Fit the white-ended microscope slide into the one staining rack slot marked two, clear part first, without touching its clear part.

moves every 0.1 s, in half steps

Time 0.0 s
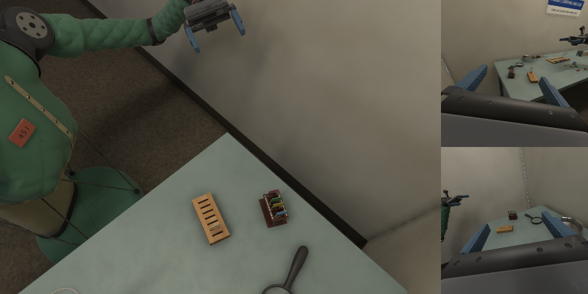C560 R445615236586507550551501414110e279647187 L500614394532507406407521470110e427697517

R498496503 L499498502
L499500487502500501500
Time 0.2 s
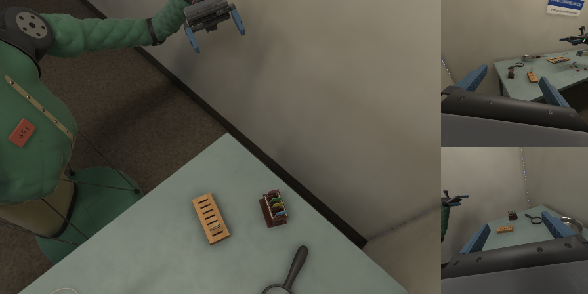C560 R445615237586507550551501414110e279647187 L500614394532507406407521470110e427697517

L496506465507498504500
R497498501 L494510437512496507500
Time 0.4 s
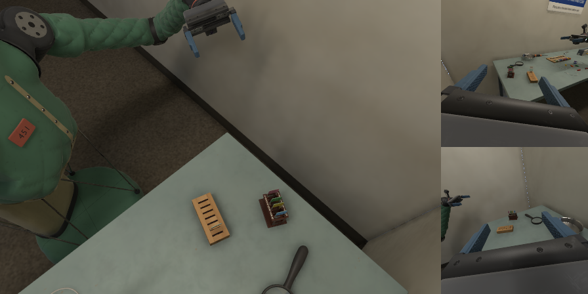C560 R445615237586507550551501414110e279647187 L500615389533511406407520470110e429696516

L493512418517496511491
L491516405519496512500
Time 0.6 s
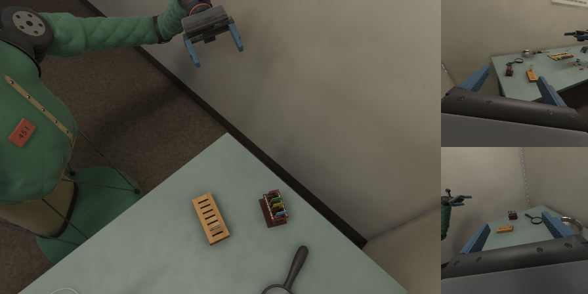C560 R445615236586507550551501414110e279647187 L499617380533518407406518470101e435692514

L490518399522494514488
L491520398524492518500
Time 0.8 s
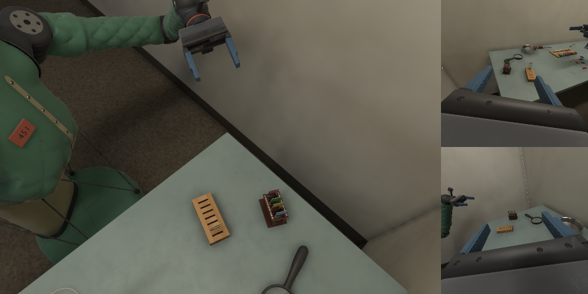C560 R445615236586507550551501414110e279647187 L499619369534527410406516469089e444688508

L491518400526492519488
L491518400527492517500
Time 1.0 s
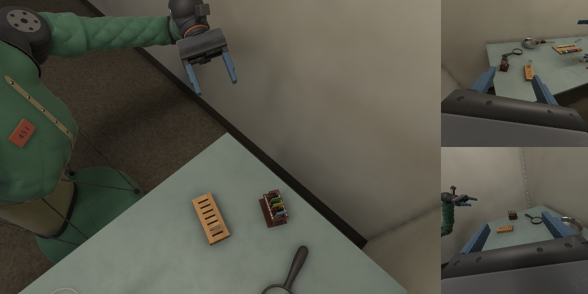C560 R445615236586507550551501414110e279647187 L498622358535537414406512468077e453683501

R498496503 L491518398527492517489
L490520402527492517500
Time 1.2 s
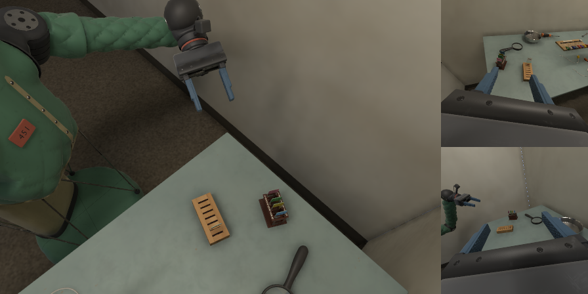C560 R445615236586507550551501414110e279647187 L498624348534547419406510466066e463678491

L489522404527494517488
L490522402527494517500
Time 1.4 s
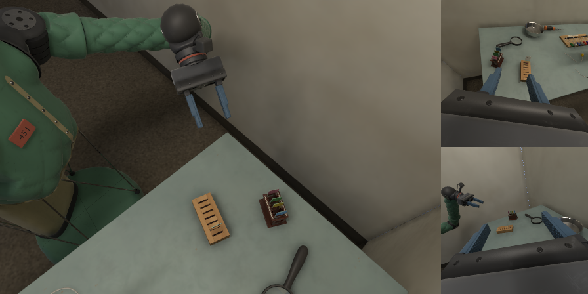C560 R445615236586507550551501414110e279647187 L497627338533557425407507465054e472672481

L489524401526492519492
L490528402526492519500
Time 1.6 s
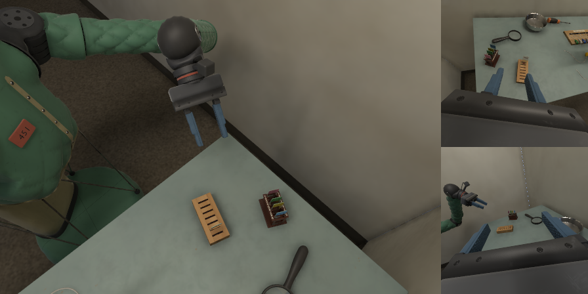C560 R445615236586507550551501414110e279647187 L496630327531566431407504463046e479667470

L491532405525492516500
L492538408524494515500
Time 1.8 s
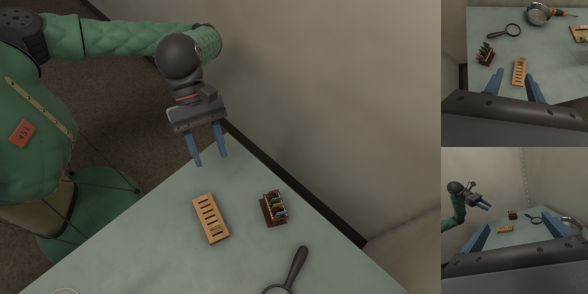C560 R445615236586507550551501414110e279647187 L496633317529573438408503461046e484662459

L491546412522494514500
L494552423519496512500
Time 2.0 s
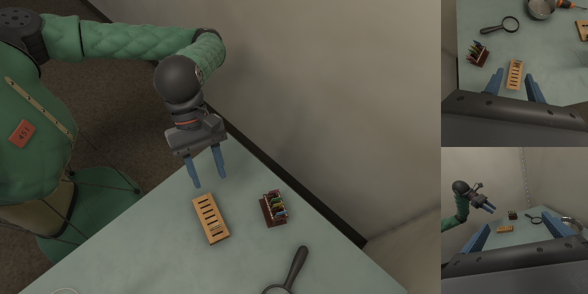C560 R445615236586507550551501414110e279647187 L495639308526579445409501459046e487659448

L497552441514496508500e511510429
L498548461508498505500
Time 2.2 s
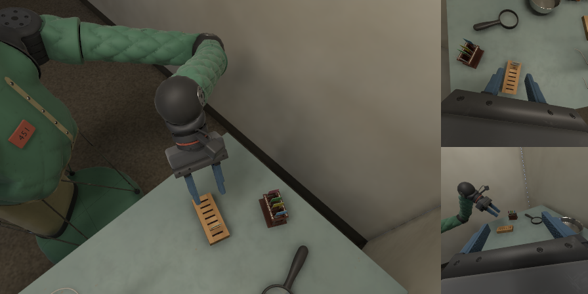C560 R445615236586507550551501414110e279647187 L495644302524582448409500458046e488659441

L499540478
L500524493
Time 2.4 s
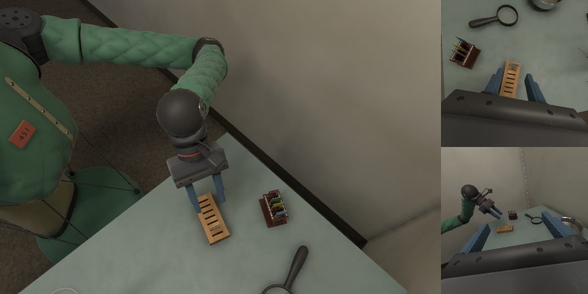C560 R445615236586507550551501414110e279646187 L495649300523583449409500458046e488661439

L498508499
hold
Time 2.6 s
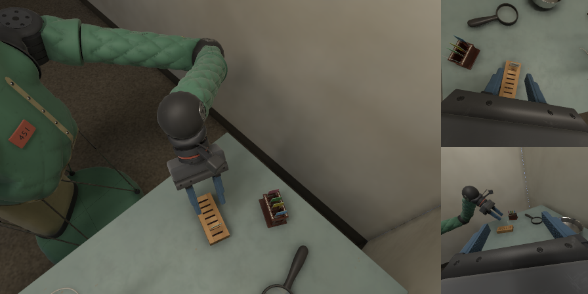C560 R445615237586507550551501414110e279647187 L495649300523583449409500458046e488662439

hold
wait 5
L498496503
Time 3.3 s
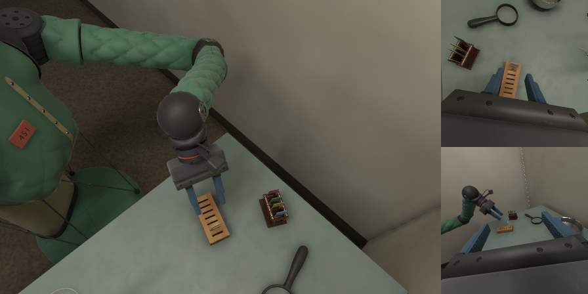C560 R445615236586507550551501414110e279647187 L495649300524583449409500458046e488662438

L497494505
hold
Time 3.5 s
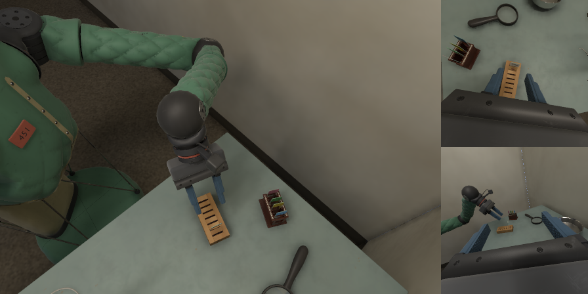C560 R445615236586507550551501414110e279647187 L495649300524583449409500458046e488662439

hold
hold
L501506494500500500497
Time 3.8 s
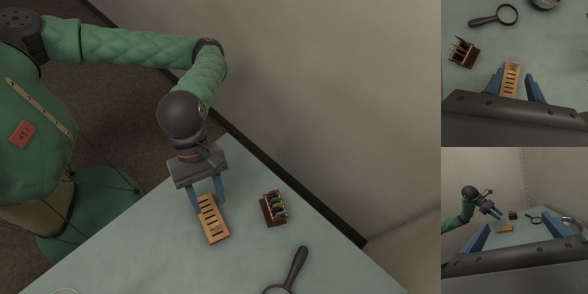C560 R445615237586507550551501414110e279647187 L495649300524583449409500458046e488662439

L506516483
L510526473
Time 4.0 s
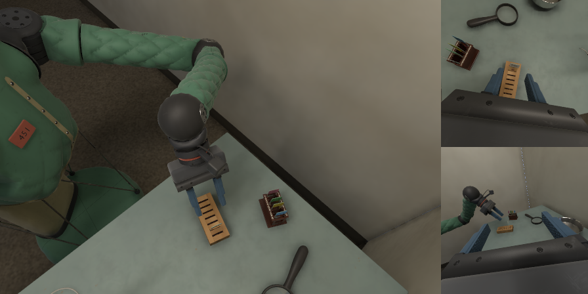C560 R445615237586507550551501414110e279647187 L496650299523583449409500458043e488663438

L511528471498500499497
L511526474
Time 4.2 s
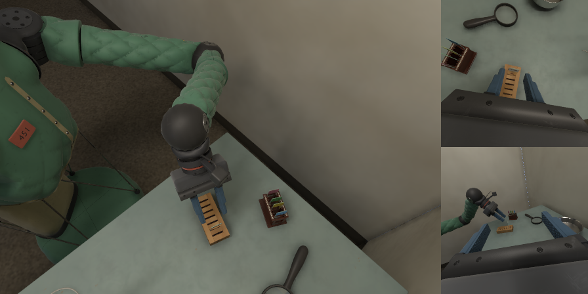C560 R445615236586507550551501414110e279647187 L497654295523583449409500458040e488664435

L510520480498500499497
L505516484
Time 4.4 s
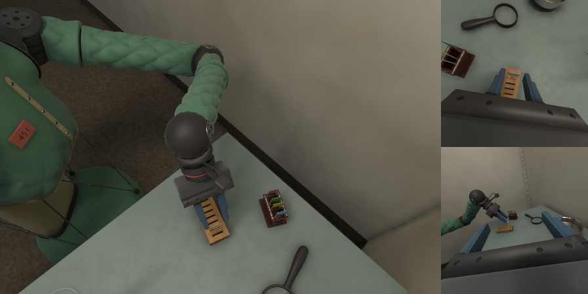C560 R445615236586507550551501414110e279647187 L499656293524583449409500458037e488666434

L502510489
hold
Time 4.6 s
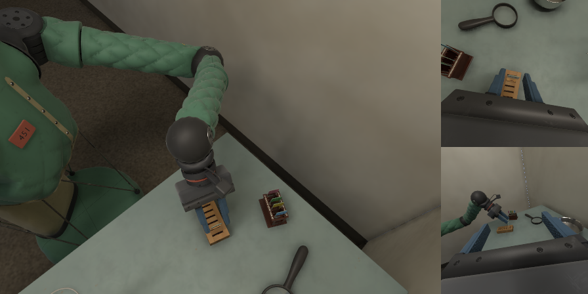C560 R445615237586507550551501414110e279647187 L499658292524582449409500458037e488667433

L500498500
hold
L499496502500500500497
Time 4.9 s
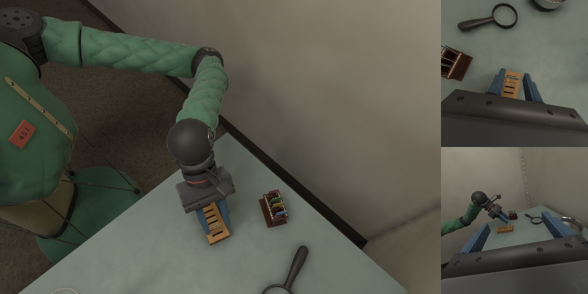C560 R445615236586507550551501414110e279647187 L499658291524582449409500458037e488667433

hold
hold
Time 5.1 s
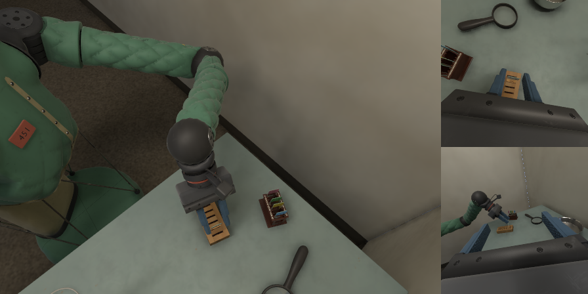C560 R445615236586507550551501414110e279647187 L499658291524583449409500458034e488667433

L497498501500500500497
hold
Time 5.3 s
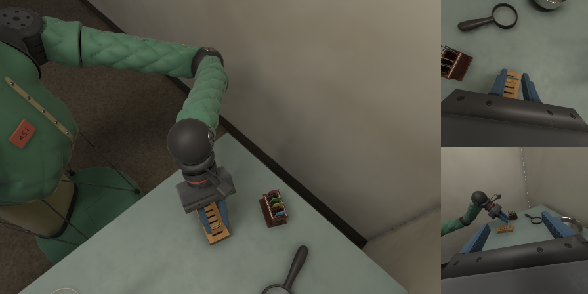C560 R445615236586507550551501414110e279647187 L499658291524583449409500458031e488667433

L498496503500500500497
L498496503
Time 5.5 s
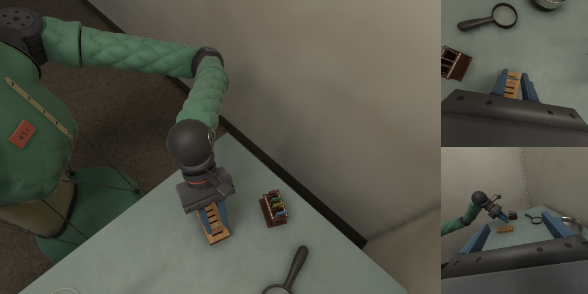C560 R445615236586507550551501414110e279647187 L499658291523583449409500458028e488667433

L498496503500500500497
hold
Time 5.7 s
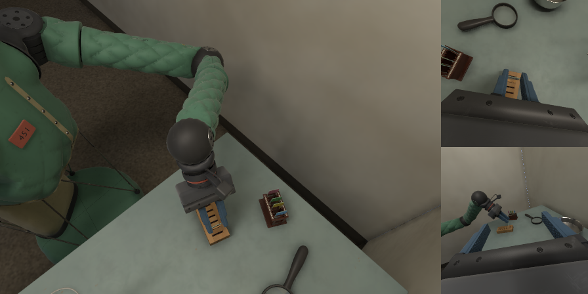C560 R445615237586507550551501414110e279647187 L499658291523583449409500458026e488667433

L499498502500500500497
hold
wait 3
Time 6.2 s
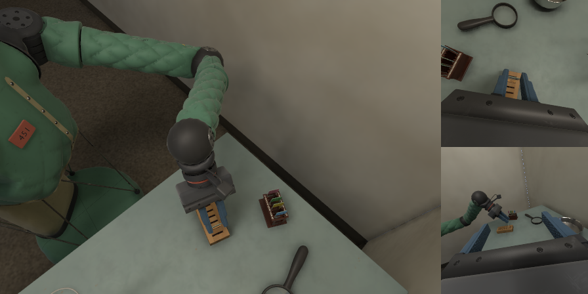C560 R445615236586507550551501414110e279647187 L499658291523583449409500458026e488667433

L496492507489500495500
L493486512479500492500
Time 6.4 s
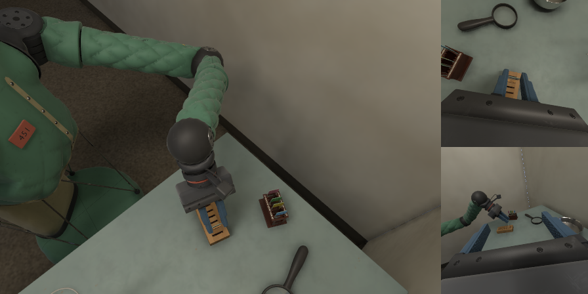C560 R445615236586507551551501414110e279647187 L499658292524581447409500458026e488668434

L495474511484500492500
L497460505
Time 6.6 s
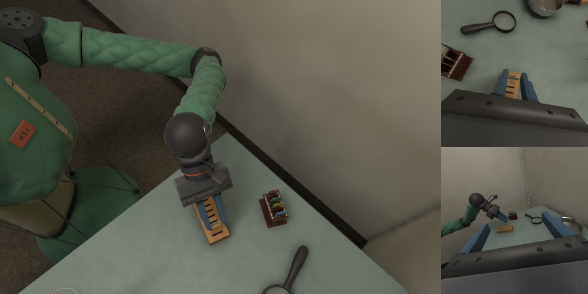C560 R445615237586507550551501414110e279647187 L499656293526577442409500458026e486670437

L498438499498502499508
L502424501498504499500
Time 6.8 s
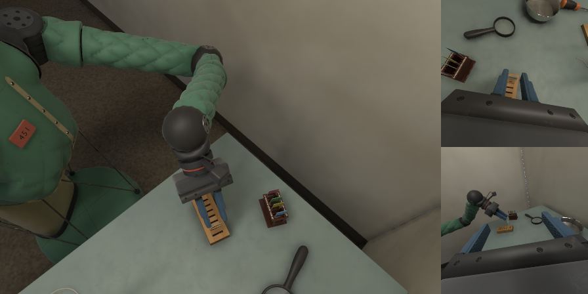C560 R445615236586507550551501414110e279647187 L499650293526576441409500459023e488667436

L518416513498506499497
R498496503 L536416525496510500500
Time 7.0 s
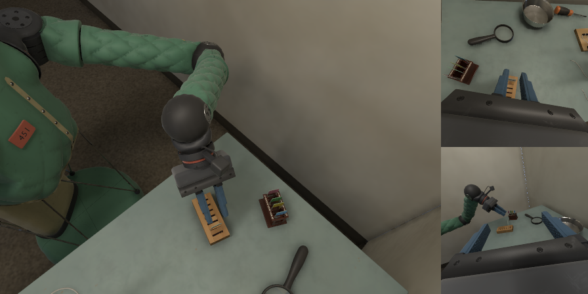C560 R445615236586507551551501414110e279647187 L500642293526576440408500461024e489662435

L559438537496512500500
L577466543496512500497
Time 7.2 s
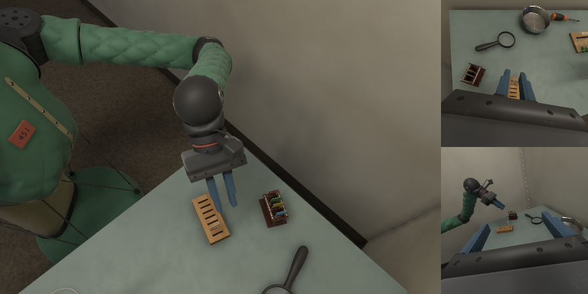C560 R445615237586507551551501414110e279646187 L506635297523575438406499465020e489659438

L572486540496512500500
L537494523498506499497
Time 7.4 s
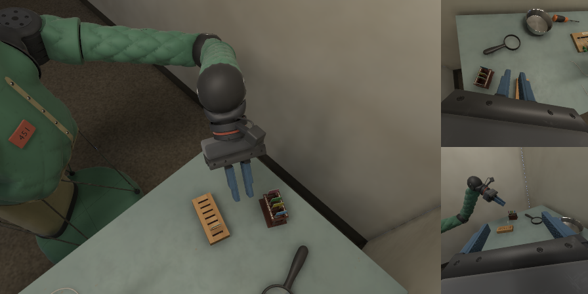C560 R445615237586507550551501414110e279647187 L514634301520574436405499469018e488659442

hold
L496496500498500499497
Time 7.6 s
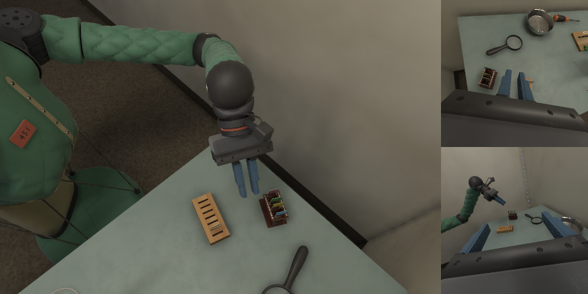C560 R445615236586507550551501414110e278647187 L515634302520574436405499469015e488659442

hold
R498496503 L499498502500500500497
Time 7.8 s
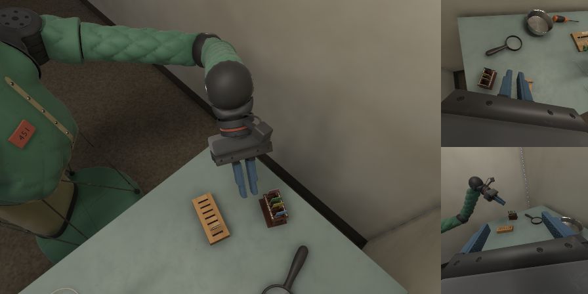C560 R445615236586507550551501414110e279647187 L515634301520574435405499470012e488660442

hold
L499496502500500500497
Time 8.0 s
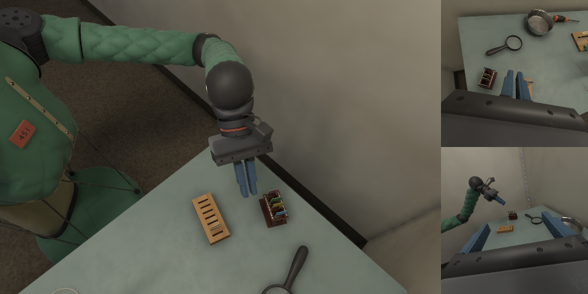C560 R445615236586507551551501414110e279647187 L515634301520574436405499469008e488659442

hold
L493500503500500500511
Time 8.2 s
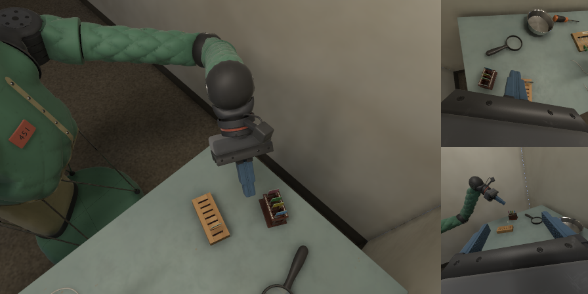C560 R445615236586507551551501414110e279647187 L515634301520574435405499469000e488660442

L477512500504498500500
L461526499506494501531
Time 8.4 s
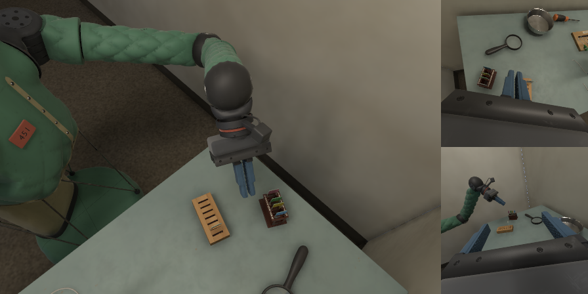C560 R445615236586507550551501414110e279647187 L514635301520575436405499469011e488660442

L448534496510492504500
L446540497511490505515
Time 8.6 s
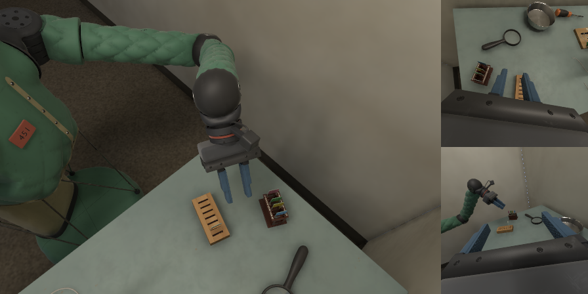C560 R445615236586507550551501414110e278647187 L509639301521577439406499466031e488660442

L443540497512490503500
L444540498512490503500
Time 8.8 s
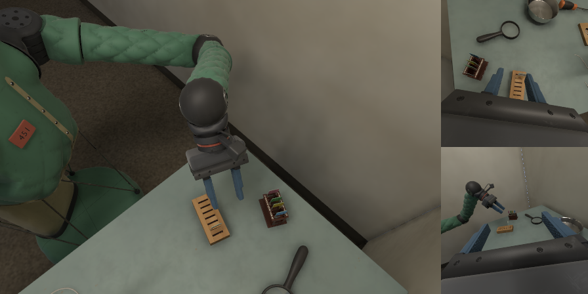C560 R445615236586507550551501414110e279647187 L503643300522579444407499463046e488661441

L452532498510492504500
L461526499508494503500
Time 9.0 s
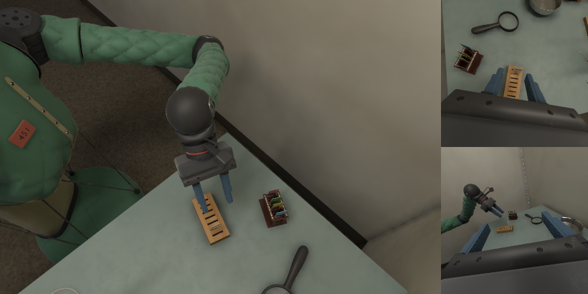C560 R445615236586507550551501414110e279647187 L498647300523582447408500460046e488661440

L478514501
hold
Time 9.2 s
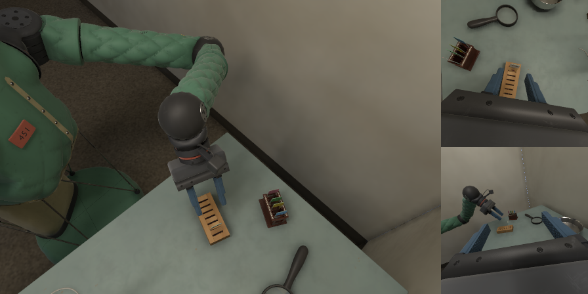C560 R445615236586507550551501414110e279647187 L496649299523583449409500459046e489661439

hold
hold
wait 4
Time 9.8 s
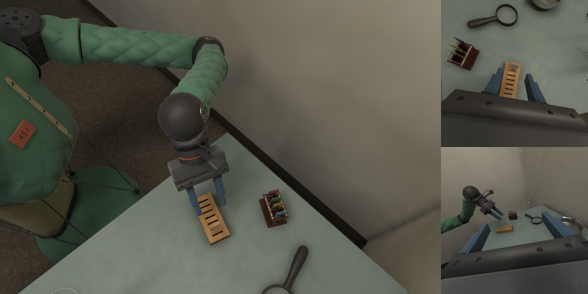C560 R445615236586507550551501414110e279647187 L496649300523583449409500459046e489661439

L497498501500500500497
L500506493
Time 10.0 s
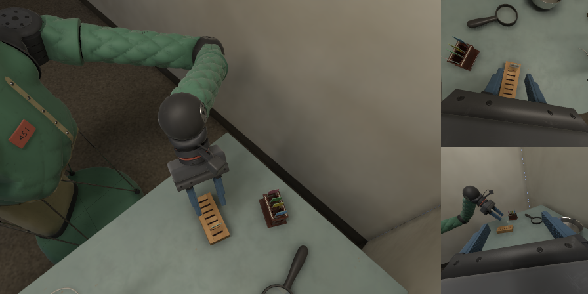C560 R445615236586507550551501414110e279647187 L496650299523583449409500459046e489661439

L505516484
L509524478498498499497
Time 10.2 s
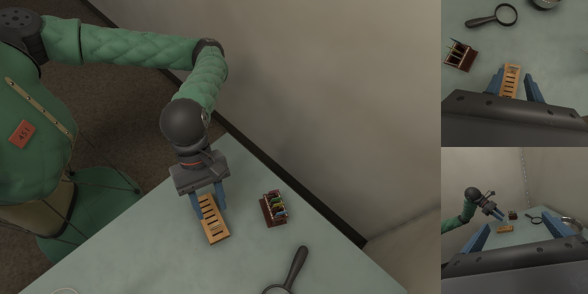C560 R445615236586507550551501414110e279647187 L497652297523583449409500459040e489662438

L511526474
L510524476500498500497
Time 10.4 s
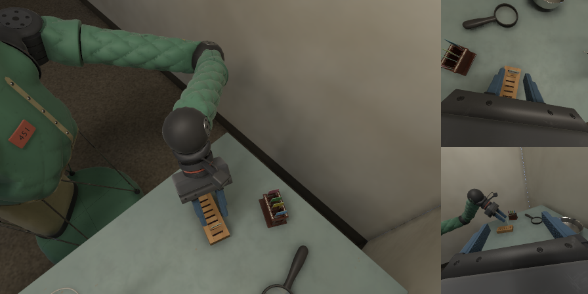C560 R445615236586507550551501414110e279647187 L498655294524583449409500458037e488663436

L509522478500500500500
L505514484
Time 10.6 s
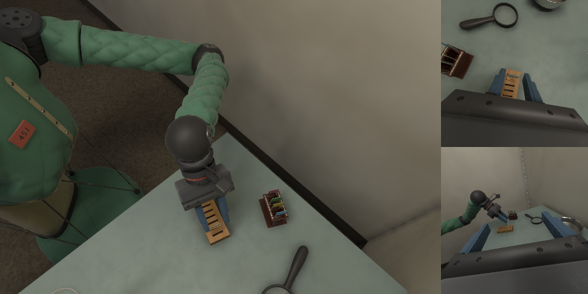C560 R445615236586507550551501414110e279647187 L499657292524583449409500458037e488664434

L504508490
L500502496
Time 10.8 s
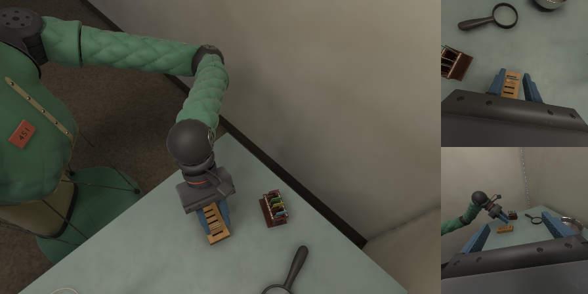C560 R445615236586507550551501414110e279647187 L499658291524583449409500458037e488665433

hold
hold
L498498503500500500497
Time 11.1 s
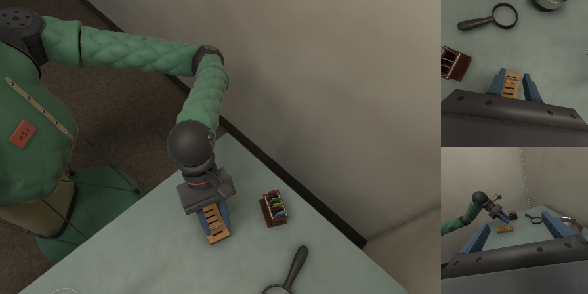C560 R445615236586507550551501414110e279647187 L499658291524583449409500458037e488665433

hold
hold
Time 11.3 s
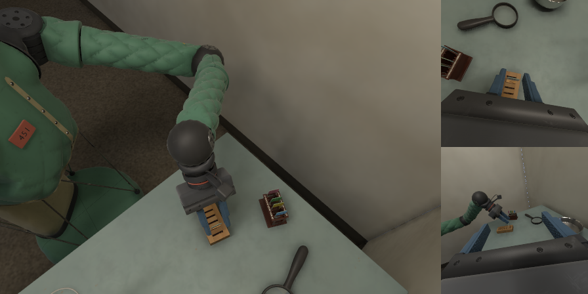C560 R445615236586507550551501414110e279647187 L499659291524583449409500458034e488665433

L497496501500500500497
hold
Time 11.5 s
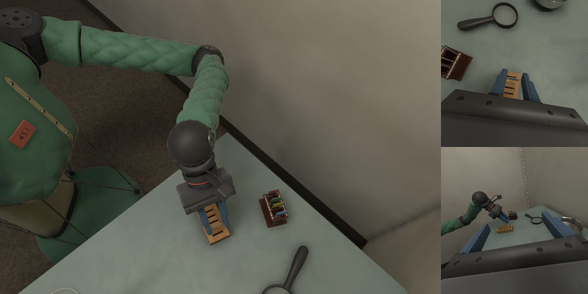C560 R445615236586507550551501414110e279647187 L499659291524583449409500458031e488665433

L499496502500500500497
hold
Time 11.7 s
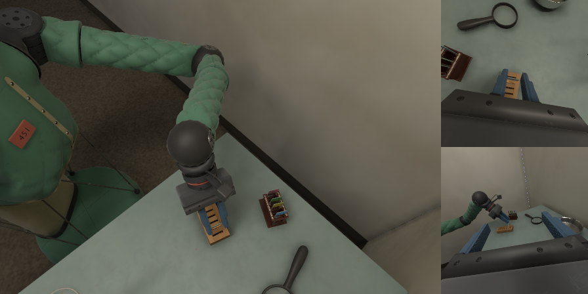C560 R445615236586507550551501414110e279647187 L499659291524583449409500458028e488665433

L499496502498500499497
hold
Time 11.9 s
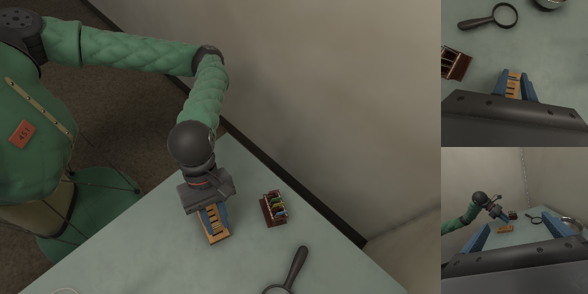C560 R445615236586507550551501414110e279647187 L500658291524583449409500458026e488665433

L496498502500500500497
hold
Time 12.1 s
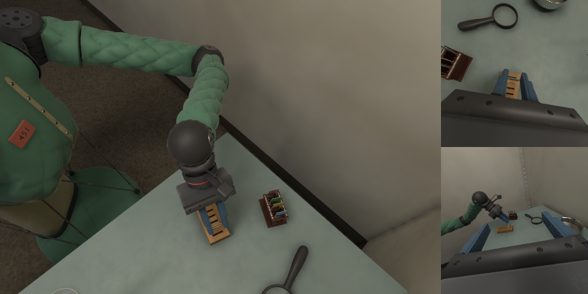C560 R445615236586507550551501414110e279647187 L499658291524583449409500458026e488665433

hold
L499496502
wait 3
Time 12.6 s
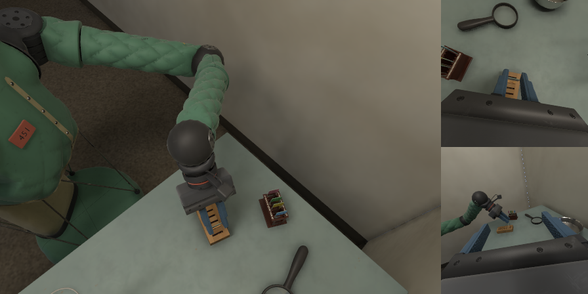C560 R445615236586507550551501414110e279647187 L500658291524583449409500458025e488665433

L495492508489500495500
L493488512479500492500
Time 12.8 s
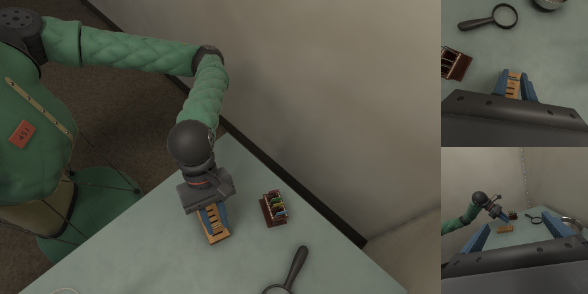C560 R445615236586507551551501414110e279647187 L499658291524581447409500458025e488666434

L495482511484500492500
R498496503 L497474505
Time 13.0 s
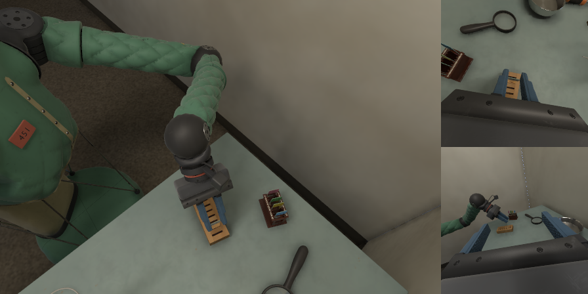C560 R445615237586507550551501414110e279647187 L499657292527577442409500458026e487669437

L498468499
L498468499
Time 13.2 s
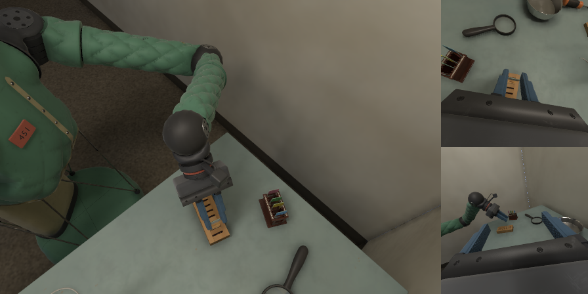C560 R445615236586507550551501414110e279647187 L499654292527576441409500458026e487667437

L500478500
hold
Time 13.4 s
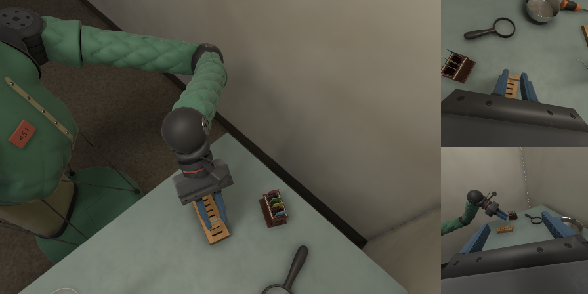C560 R445615236586507551551501414110e279647187 L499652292527576442409500458025e488666436

hold
L498496503
hold
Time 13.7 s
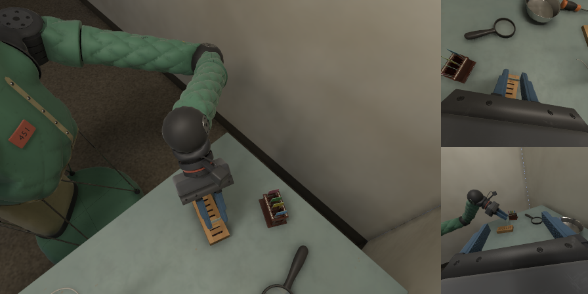C560 R445615237586507550551501414110e279647187 L499651292527576442409500458025e488666436

hold
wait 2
L498472503
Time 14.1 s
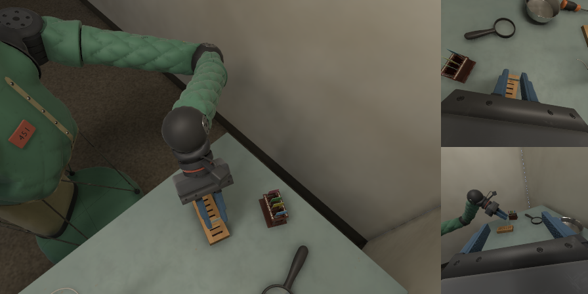C560 R445615236586507550551501414110e279647187 L499651292527576442409500458025e488666436

L501446506498504499500
L514422511497508498500
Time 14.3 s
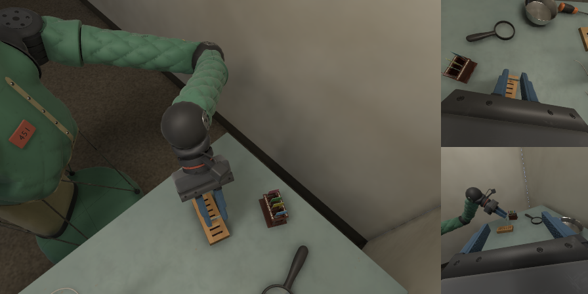C560 R445615236586507550551501414110e279647187 L499646292527576441409500459025e489663436

L534422521496510500500
L559436534496512500500e502480515
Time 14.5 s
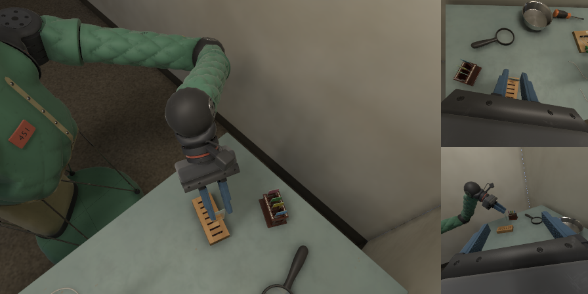C560 R445615236586507550551501414110e279647187 L502639294525575439407500462025e489659437

L577464543496514500500e496504526
L586484547496514500500
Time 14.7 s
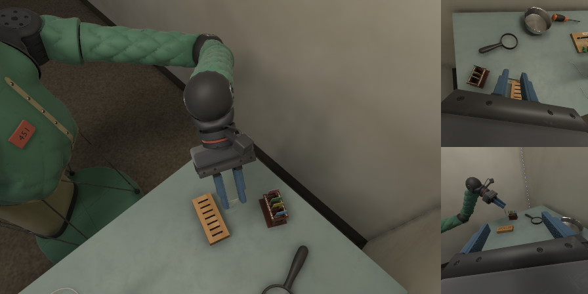C560 R445615237586507550551501414110e279647187 L510635298522575437406499467025e489659440

L588492548496514500500
L585498549497512498500
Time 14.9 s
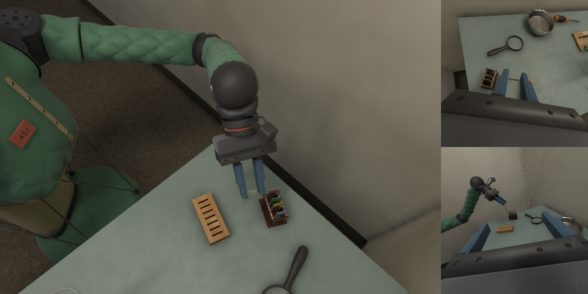C560 R445615237586507550551501414110e279647187 L519634303518574435404499471025e488660443

L578502544497510498500
L565504536497506498500
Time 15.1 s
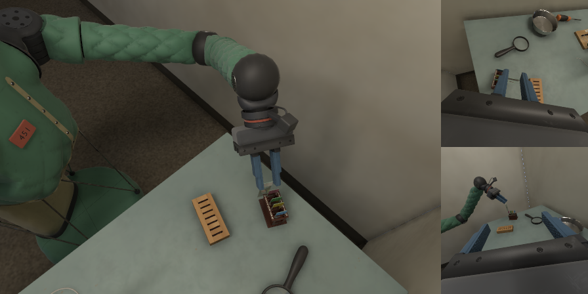C560 R445615237586507550551501414110e278647187 L528635307516573433403499475025e487660446

L548506525
L524502515
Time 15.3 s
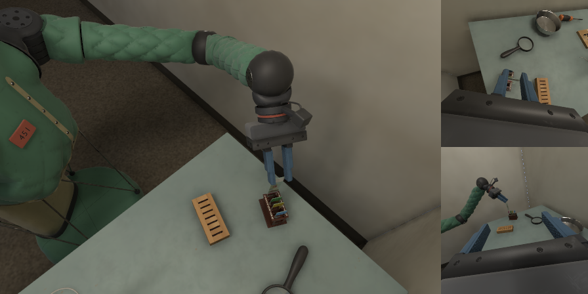C560 R445615237586507550551501414110e278647187 L533636310516572433403499477025e487661448

L507498507500500500500
hold
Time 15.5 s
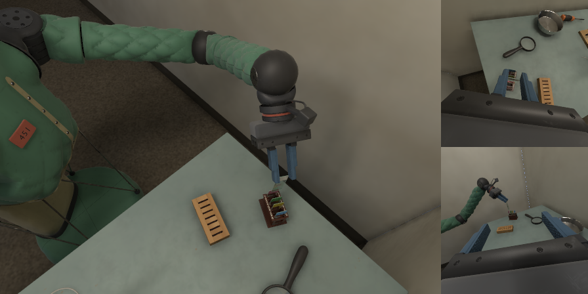C560 R445615236586507550551501414110e278647187 L534636311516572433403499476025e487661448

hold
L498496503
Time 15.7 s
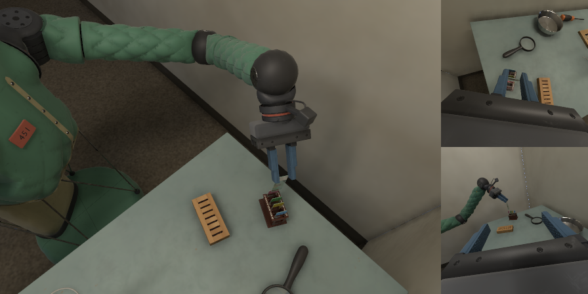C560 R445615236586507551551501414110e279647187 L534636310516572433403499477025e487661448

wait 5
L497496501
hold
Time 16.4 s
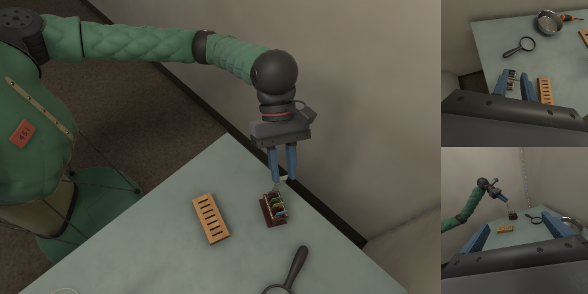C560 R445615236586507550551501414110e278647187 L534636310516572433403499477025e487661448

L497498501
hold
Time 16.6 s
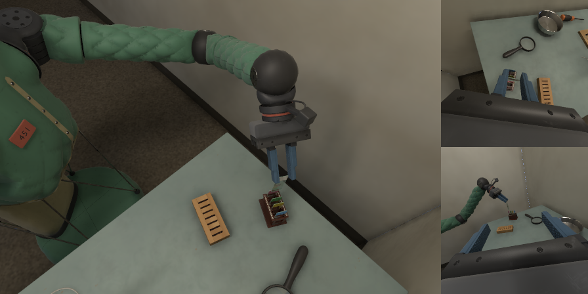C560 R445615236586507550551501414110e278647187 L534636310516572433403499476025e487661448

hold
L497508501
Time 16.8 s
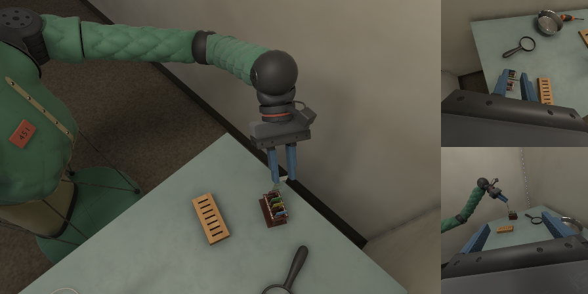C560 R445615236586507550551501414110e278647187 L534636310516572433403499476025e487661448

L497522501
L497536501
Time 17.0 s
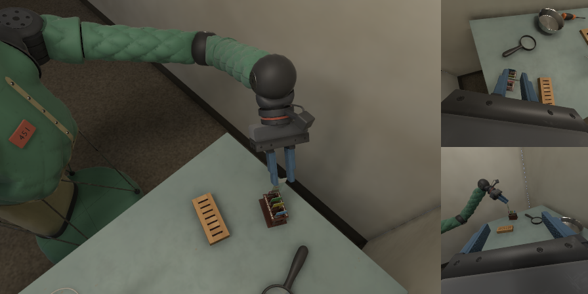C560 R445615236586507550551501414110e278647187 L534639310516572433403499477025e487662448

L499540502
L499536502
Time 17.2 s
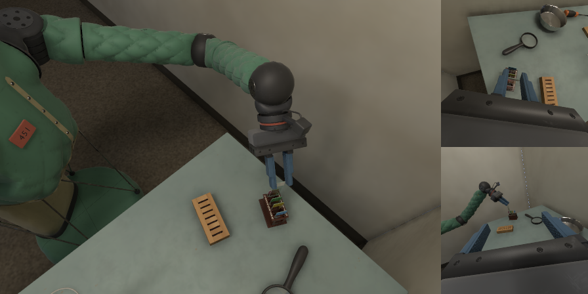C560 R445615236586507550551501414110e279647187 L534644310516572433403499477025e486665449

L498526503
L498512503
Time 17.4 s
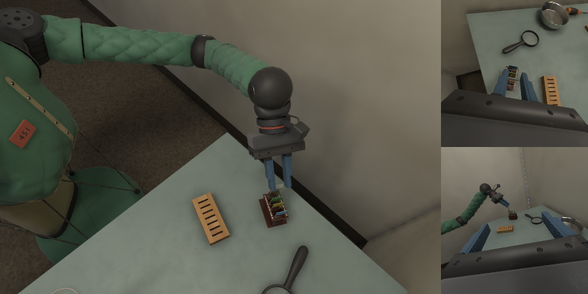C560 R445615236586507550551501414110e279647187 L534646310516572433403499477025e485667449

hold
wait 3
L497498501
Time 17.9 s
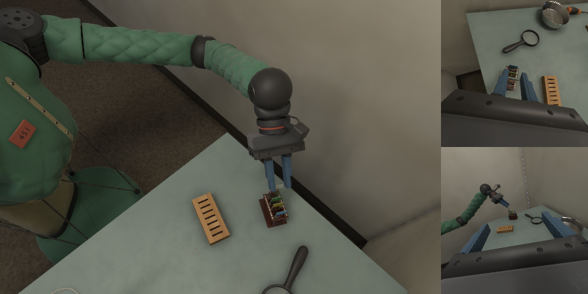C560 R445615236586507550551501414110e278647187 L534646310516572433403499477025e485667450

L498500503
L498504503
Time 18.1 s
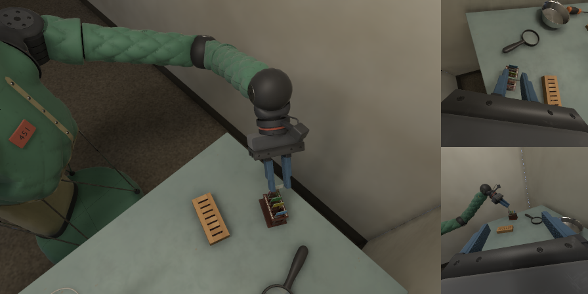C560 R445615236586507550551501414110e279647187 L534647310516572433403499476025e485667450

L498504503
L497504501
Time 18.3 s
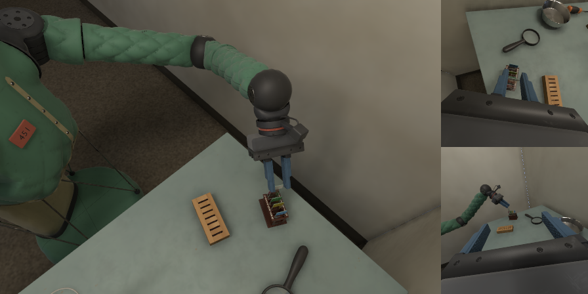C560 R445615237586507550551501414110e279647187 L534648310516572433403499477025e485668450

L499504502
L499506502
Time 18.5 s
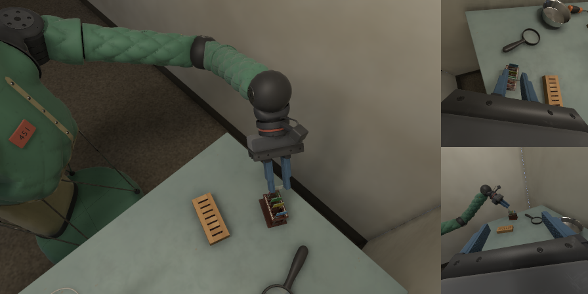C560 R445615236586507550551501414110e279647187 L534648310516572433403499476025e485668450

L499496502
L497496501
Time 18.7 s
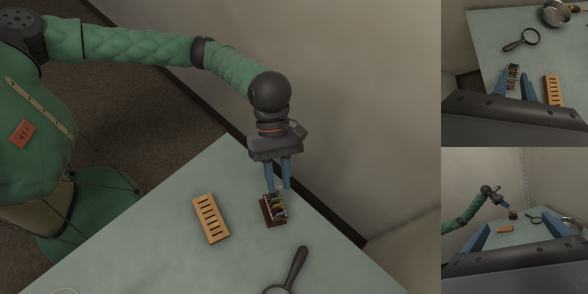C560 R445615237586507550551501414110e279647187 L534648310516572433403499476025e485669450

hold
hold
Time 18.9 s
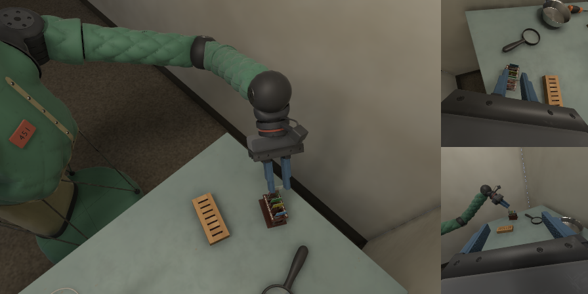C560 R445615236586507550551501414110e279647187 L534648310516572433403499477025e485668450

hold
hold
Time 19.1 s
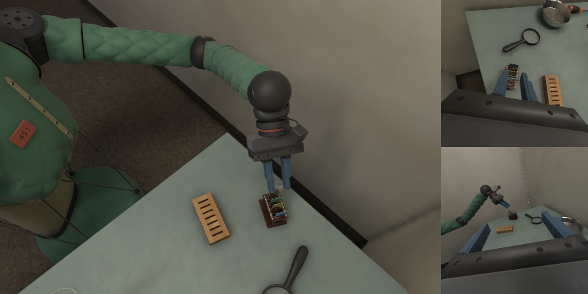C560 R445615236586507550551501414110e279647187 L534648310516572433403499477025e485668450

hold
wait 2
L499500502
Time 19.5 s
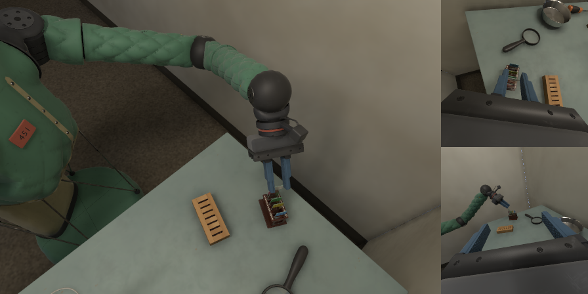C560 R445615236586507550551501414110e278647187 L534648310516572433403499477025e485668450

L499502502501498498500
L499504502
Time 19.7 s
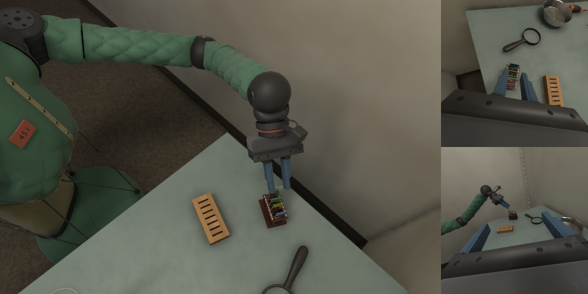C560 R445615236586507550551501414110e278647187 L534649310516573433403500476025e485668450

L496506502500500500500
L496508502
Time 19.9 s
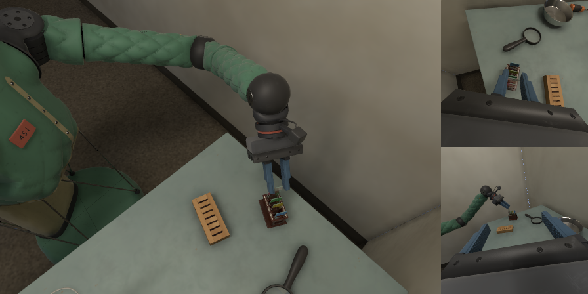C560 R445615236586507550551501414110e279647187 L534650310516573433403499476025e484669450

L498510503
L499508502
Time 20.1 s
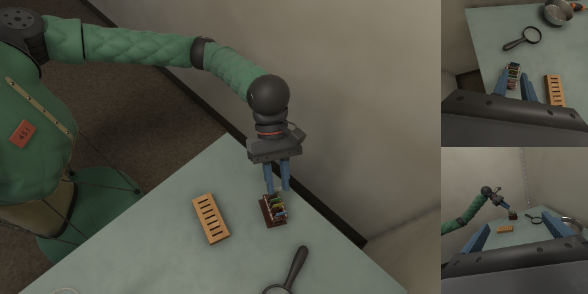C560 R445615236586507550551501414110e279647187 L534651310516572433403499476025e484670450

L499510502
L497508501
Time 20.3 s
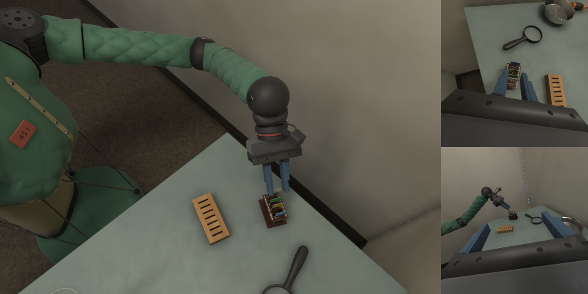C560 R445615236586507550551501414110e279647187 L534653310516572433403499476025e484670451

L496510502
L498510503
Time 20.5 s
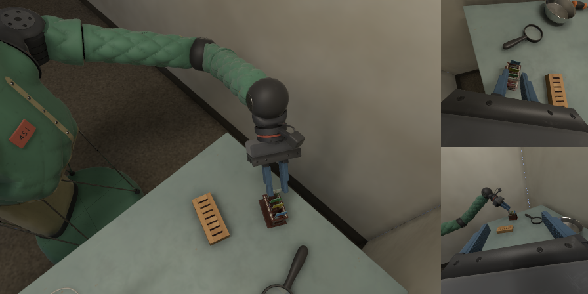C560 R445615236586507550551501414110e279647187 L534654310516572433403499476025e484671451

L499510502
L499508502
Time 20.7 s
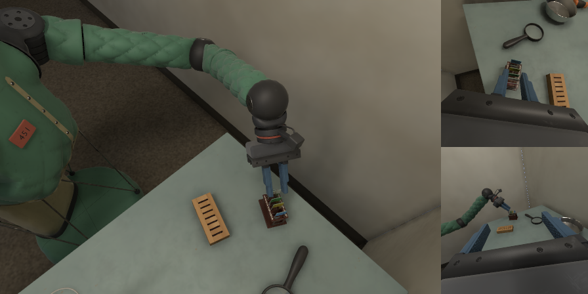C560 R445615237586507550551501414110e279647187 L534655310516572433403499476025e483672451

L497508501
L498508503
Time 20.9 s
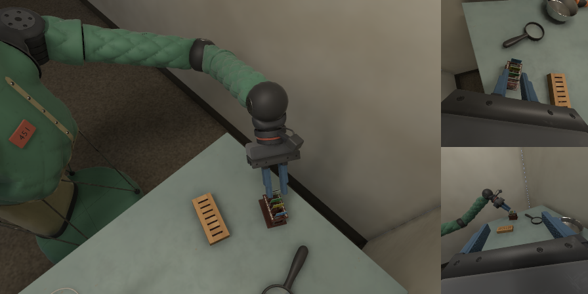C560 R445615236586507550551501414110e279647187 L534656310516573433403499476025e483672451

L498506503
L499504502
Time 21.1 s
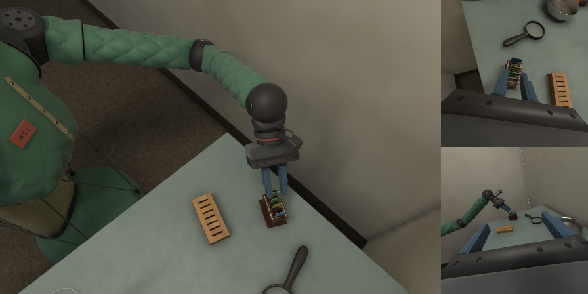C560 R445615236586507550551501414110e279647187 L534657310516573433403499476025e483673451

L497502501
L497502501
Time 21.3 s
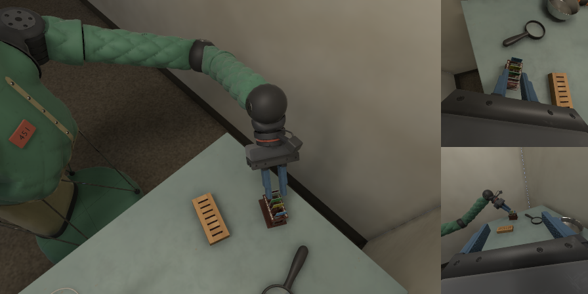C560 R445615236586507550551501414110e279647187 L534658310516573433403499476025e483673451

hold
L499500502
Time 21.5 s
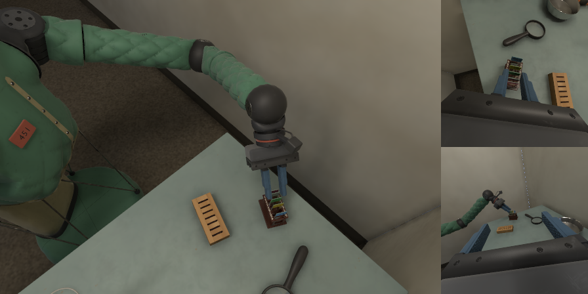C560 R445615236586507550551501414110e279647187 L534658310516573433403499476025e483674451

hold
hold
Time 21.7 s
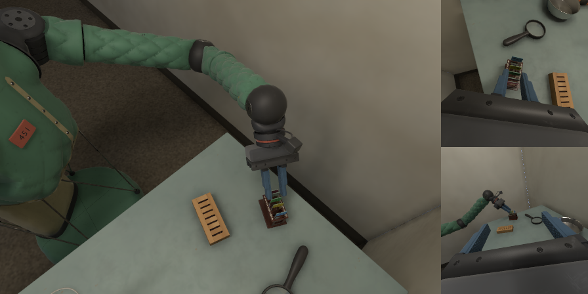C560 R445615236586507550551501414110e279647187 L534658310516573433403499476025e483674451

hold
L498498503500500500517
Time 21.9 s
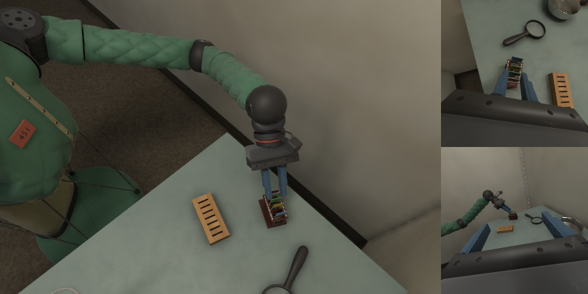C560 R445615236586507550551501414110e279647187 L534658310516573433403499476025e483674451

hold
hold
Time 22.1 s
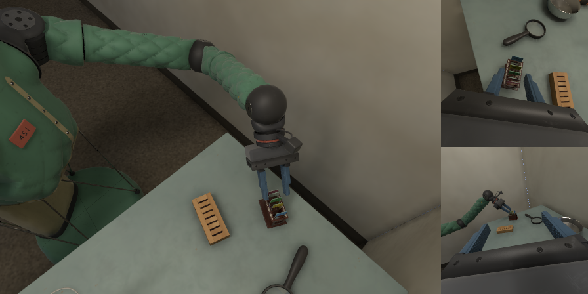C560 R445615236586507550551501414110e279647187 L534659310516573433403499476042e483674452

hold
L499490502500500500505
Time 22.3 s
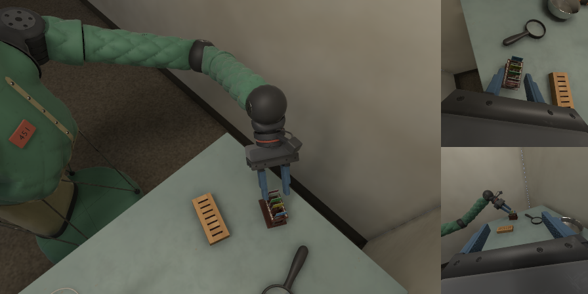C560 R445615236586507550551501414110e279647187 L534659310516573433403499476048e483674452

L498476503
L496458507498500499506
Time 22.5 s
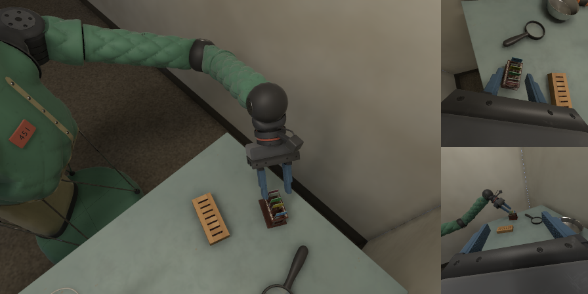C560 R445615236586507550551501414110e279647187 L534656310516573433403499476054e483673451

L494440517
L492432528500500500505
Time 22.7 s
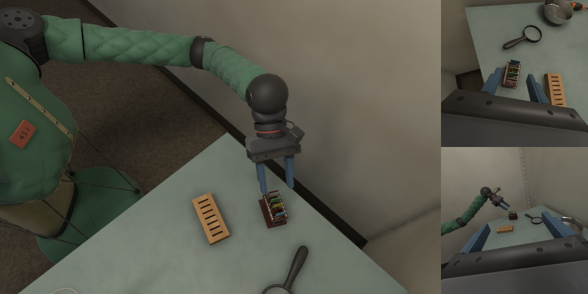C560 R445615236586507551551501414110e279647187 L534650312516572433403499476059e484670452

L489430540
L489436545500500500506
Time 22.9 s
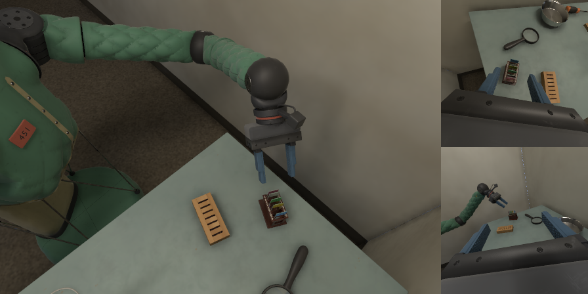C560 R445615236586507551551501414110e278647187 L533643316516572433403499476065e484666454

L489450540
L491464530
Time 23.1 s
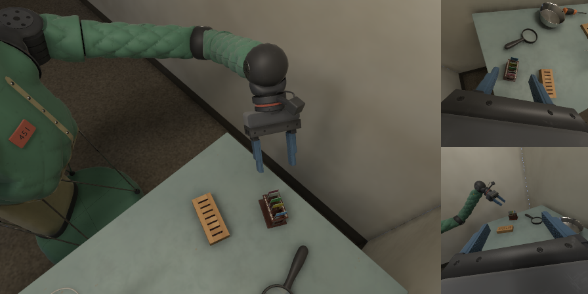C560 R445615237586507550551501414110e278647187 L532639320516572433403499476064e484664457

L495480516
hold
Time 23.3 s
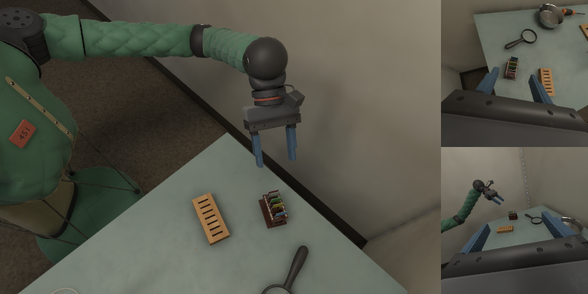C560 R445615236586507550551501414110e278647187 L531637321516572433403499476064e484663458

hold
hold
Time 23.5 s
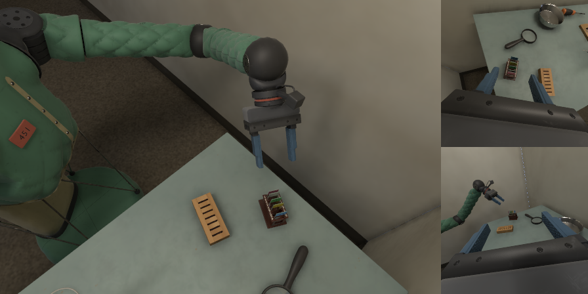C560 R445615236586507550551501414110e279647187 L531637321516572433403499476064e484663458

hold
hold
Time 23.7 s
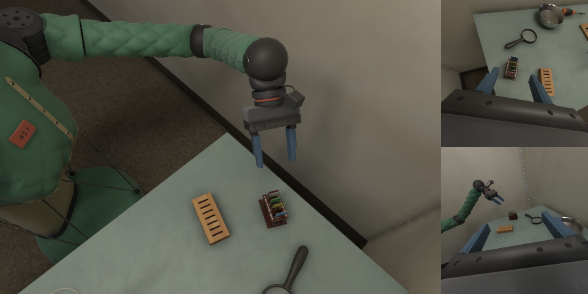C560 R445615236586507550551501414110e279647187 L531637321516572433403499476064e484663458

hold
hold
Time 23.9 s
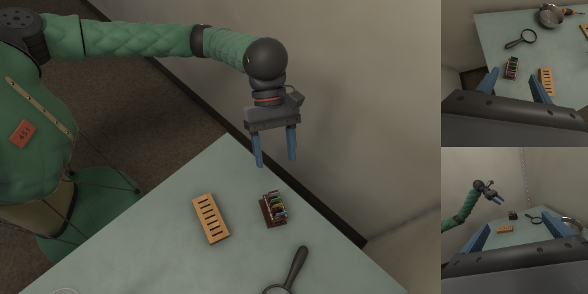C560 R445615237586507550551501414110e279647187 L531637321516572433403499476064e484663458

hold
hold
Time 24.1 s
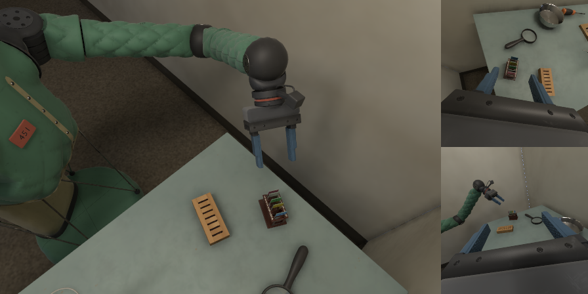C560 R445615236586507550551501414110e279647187 L531637321516572433403499476064e484663458

done
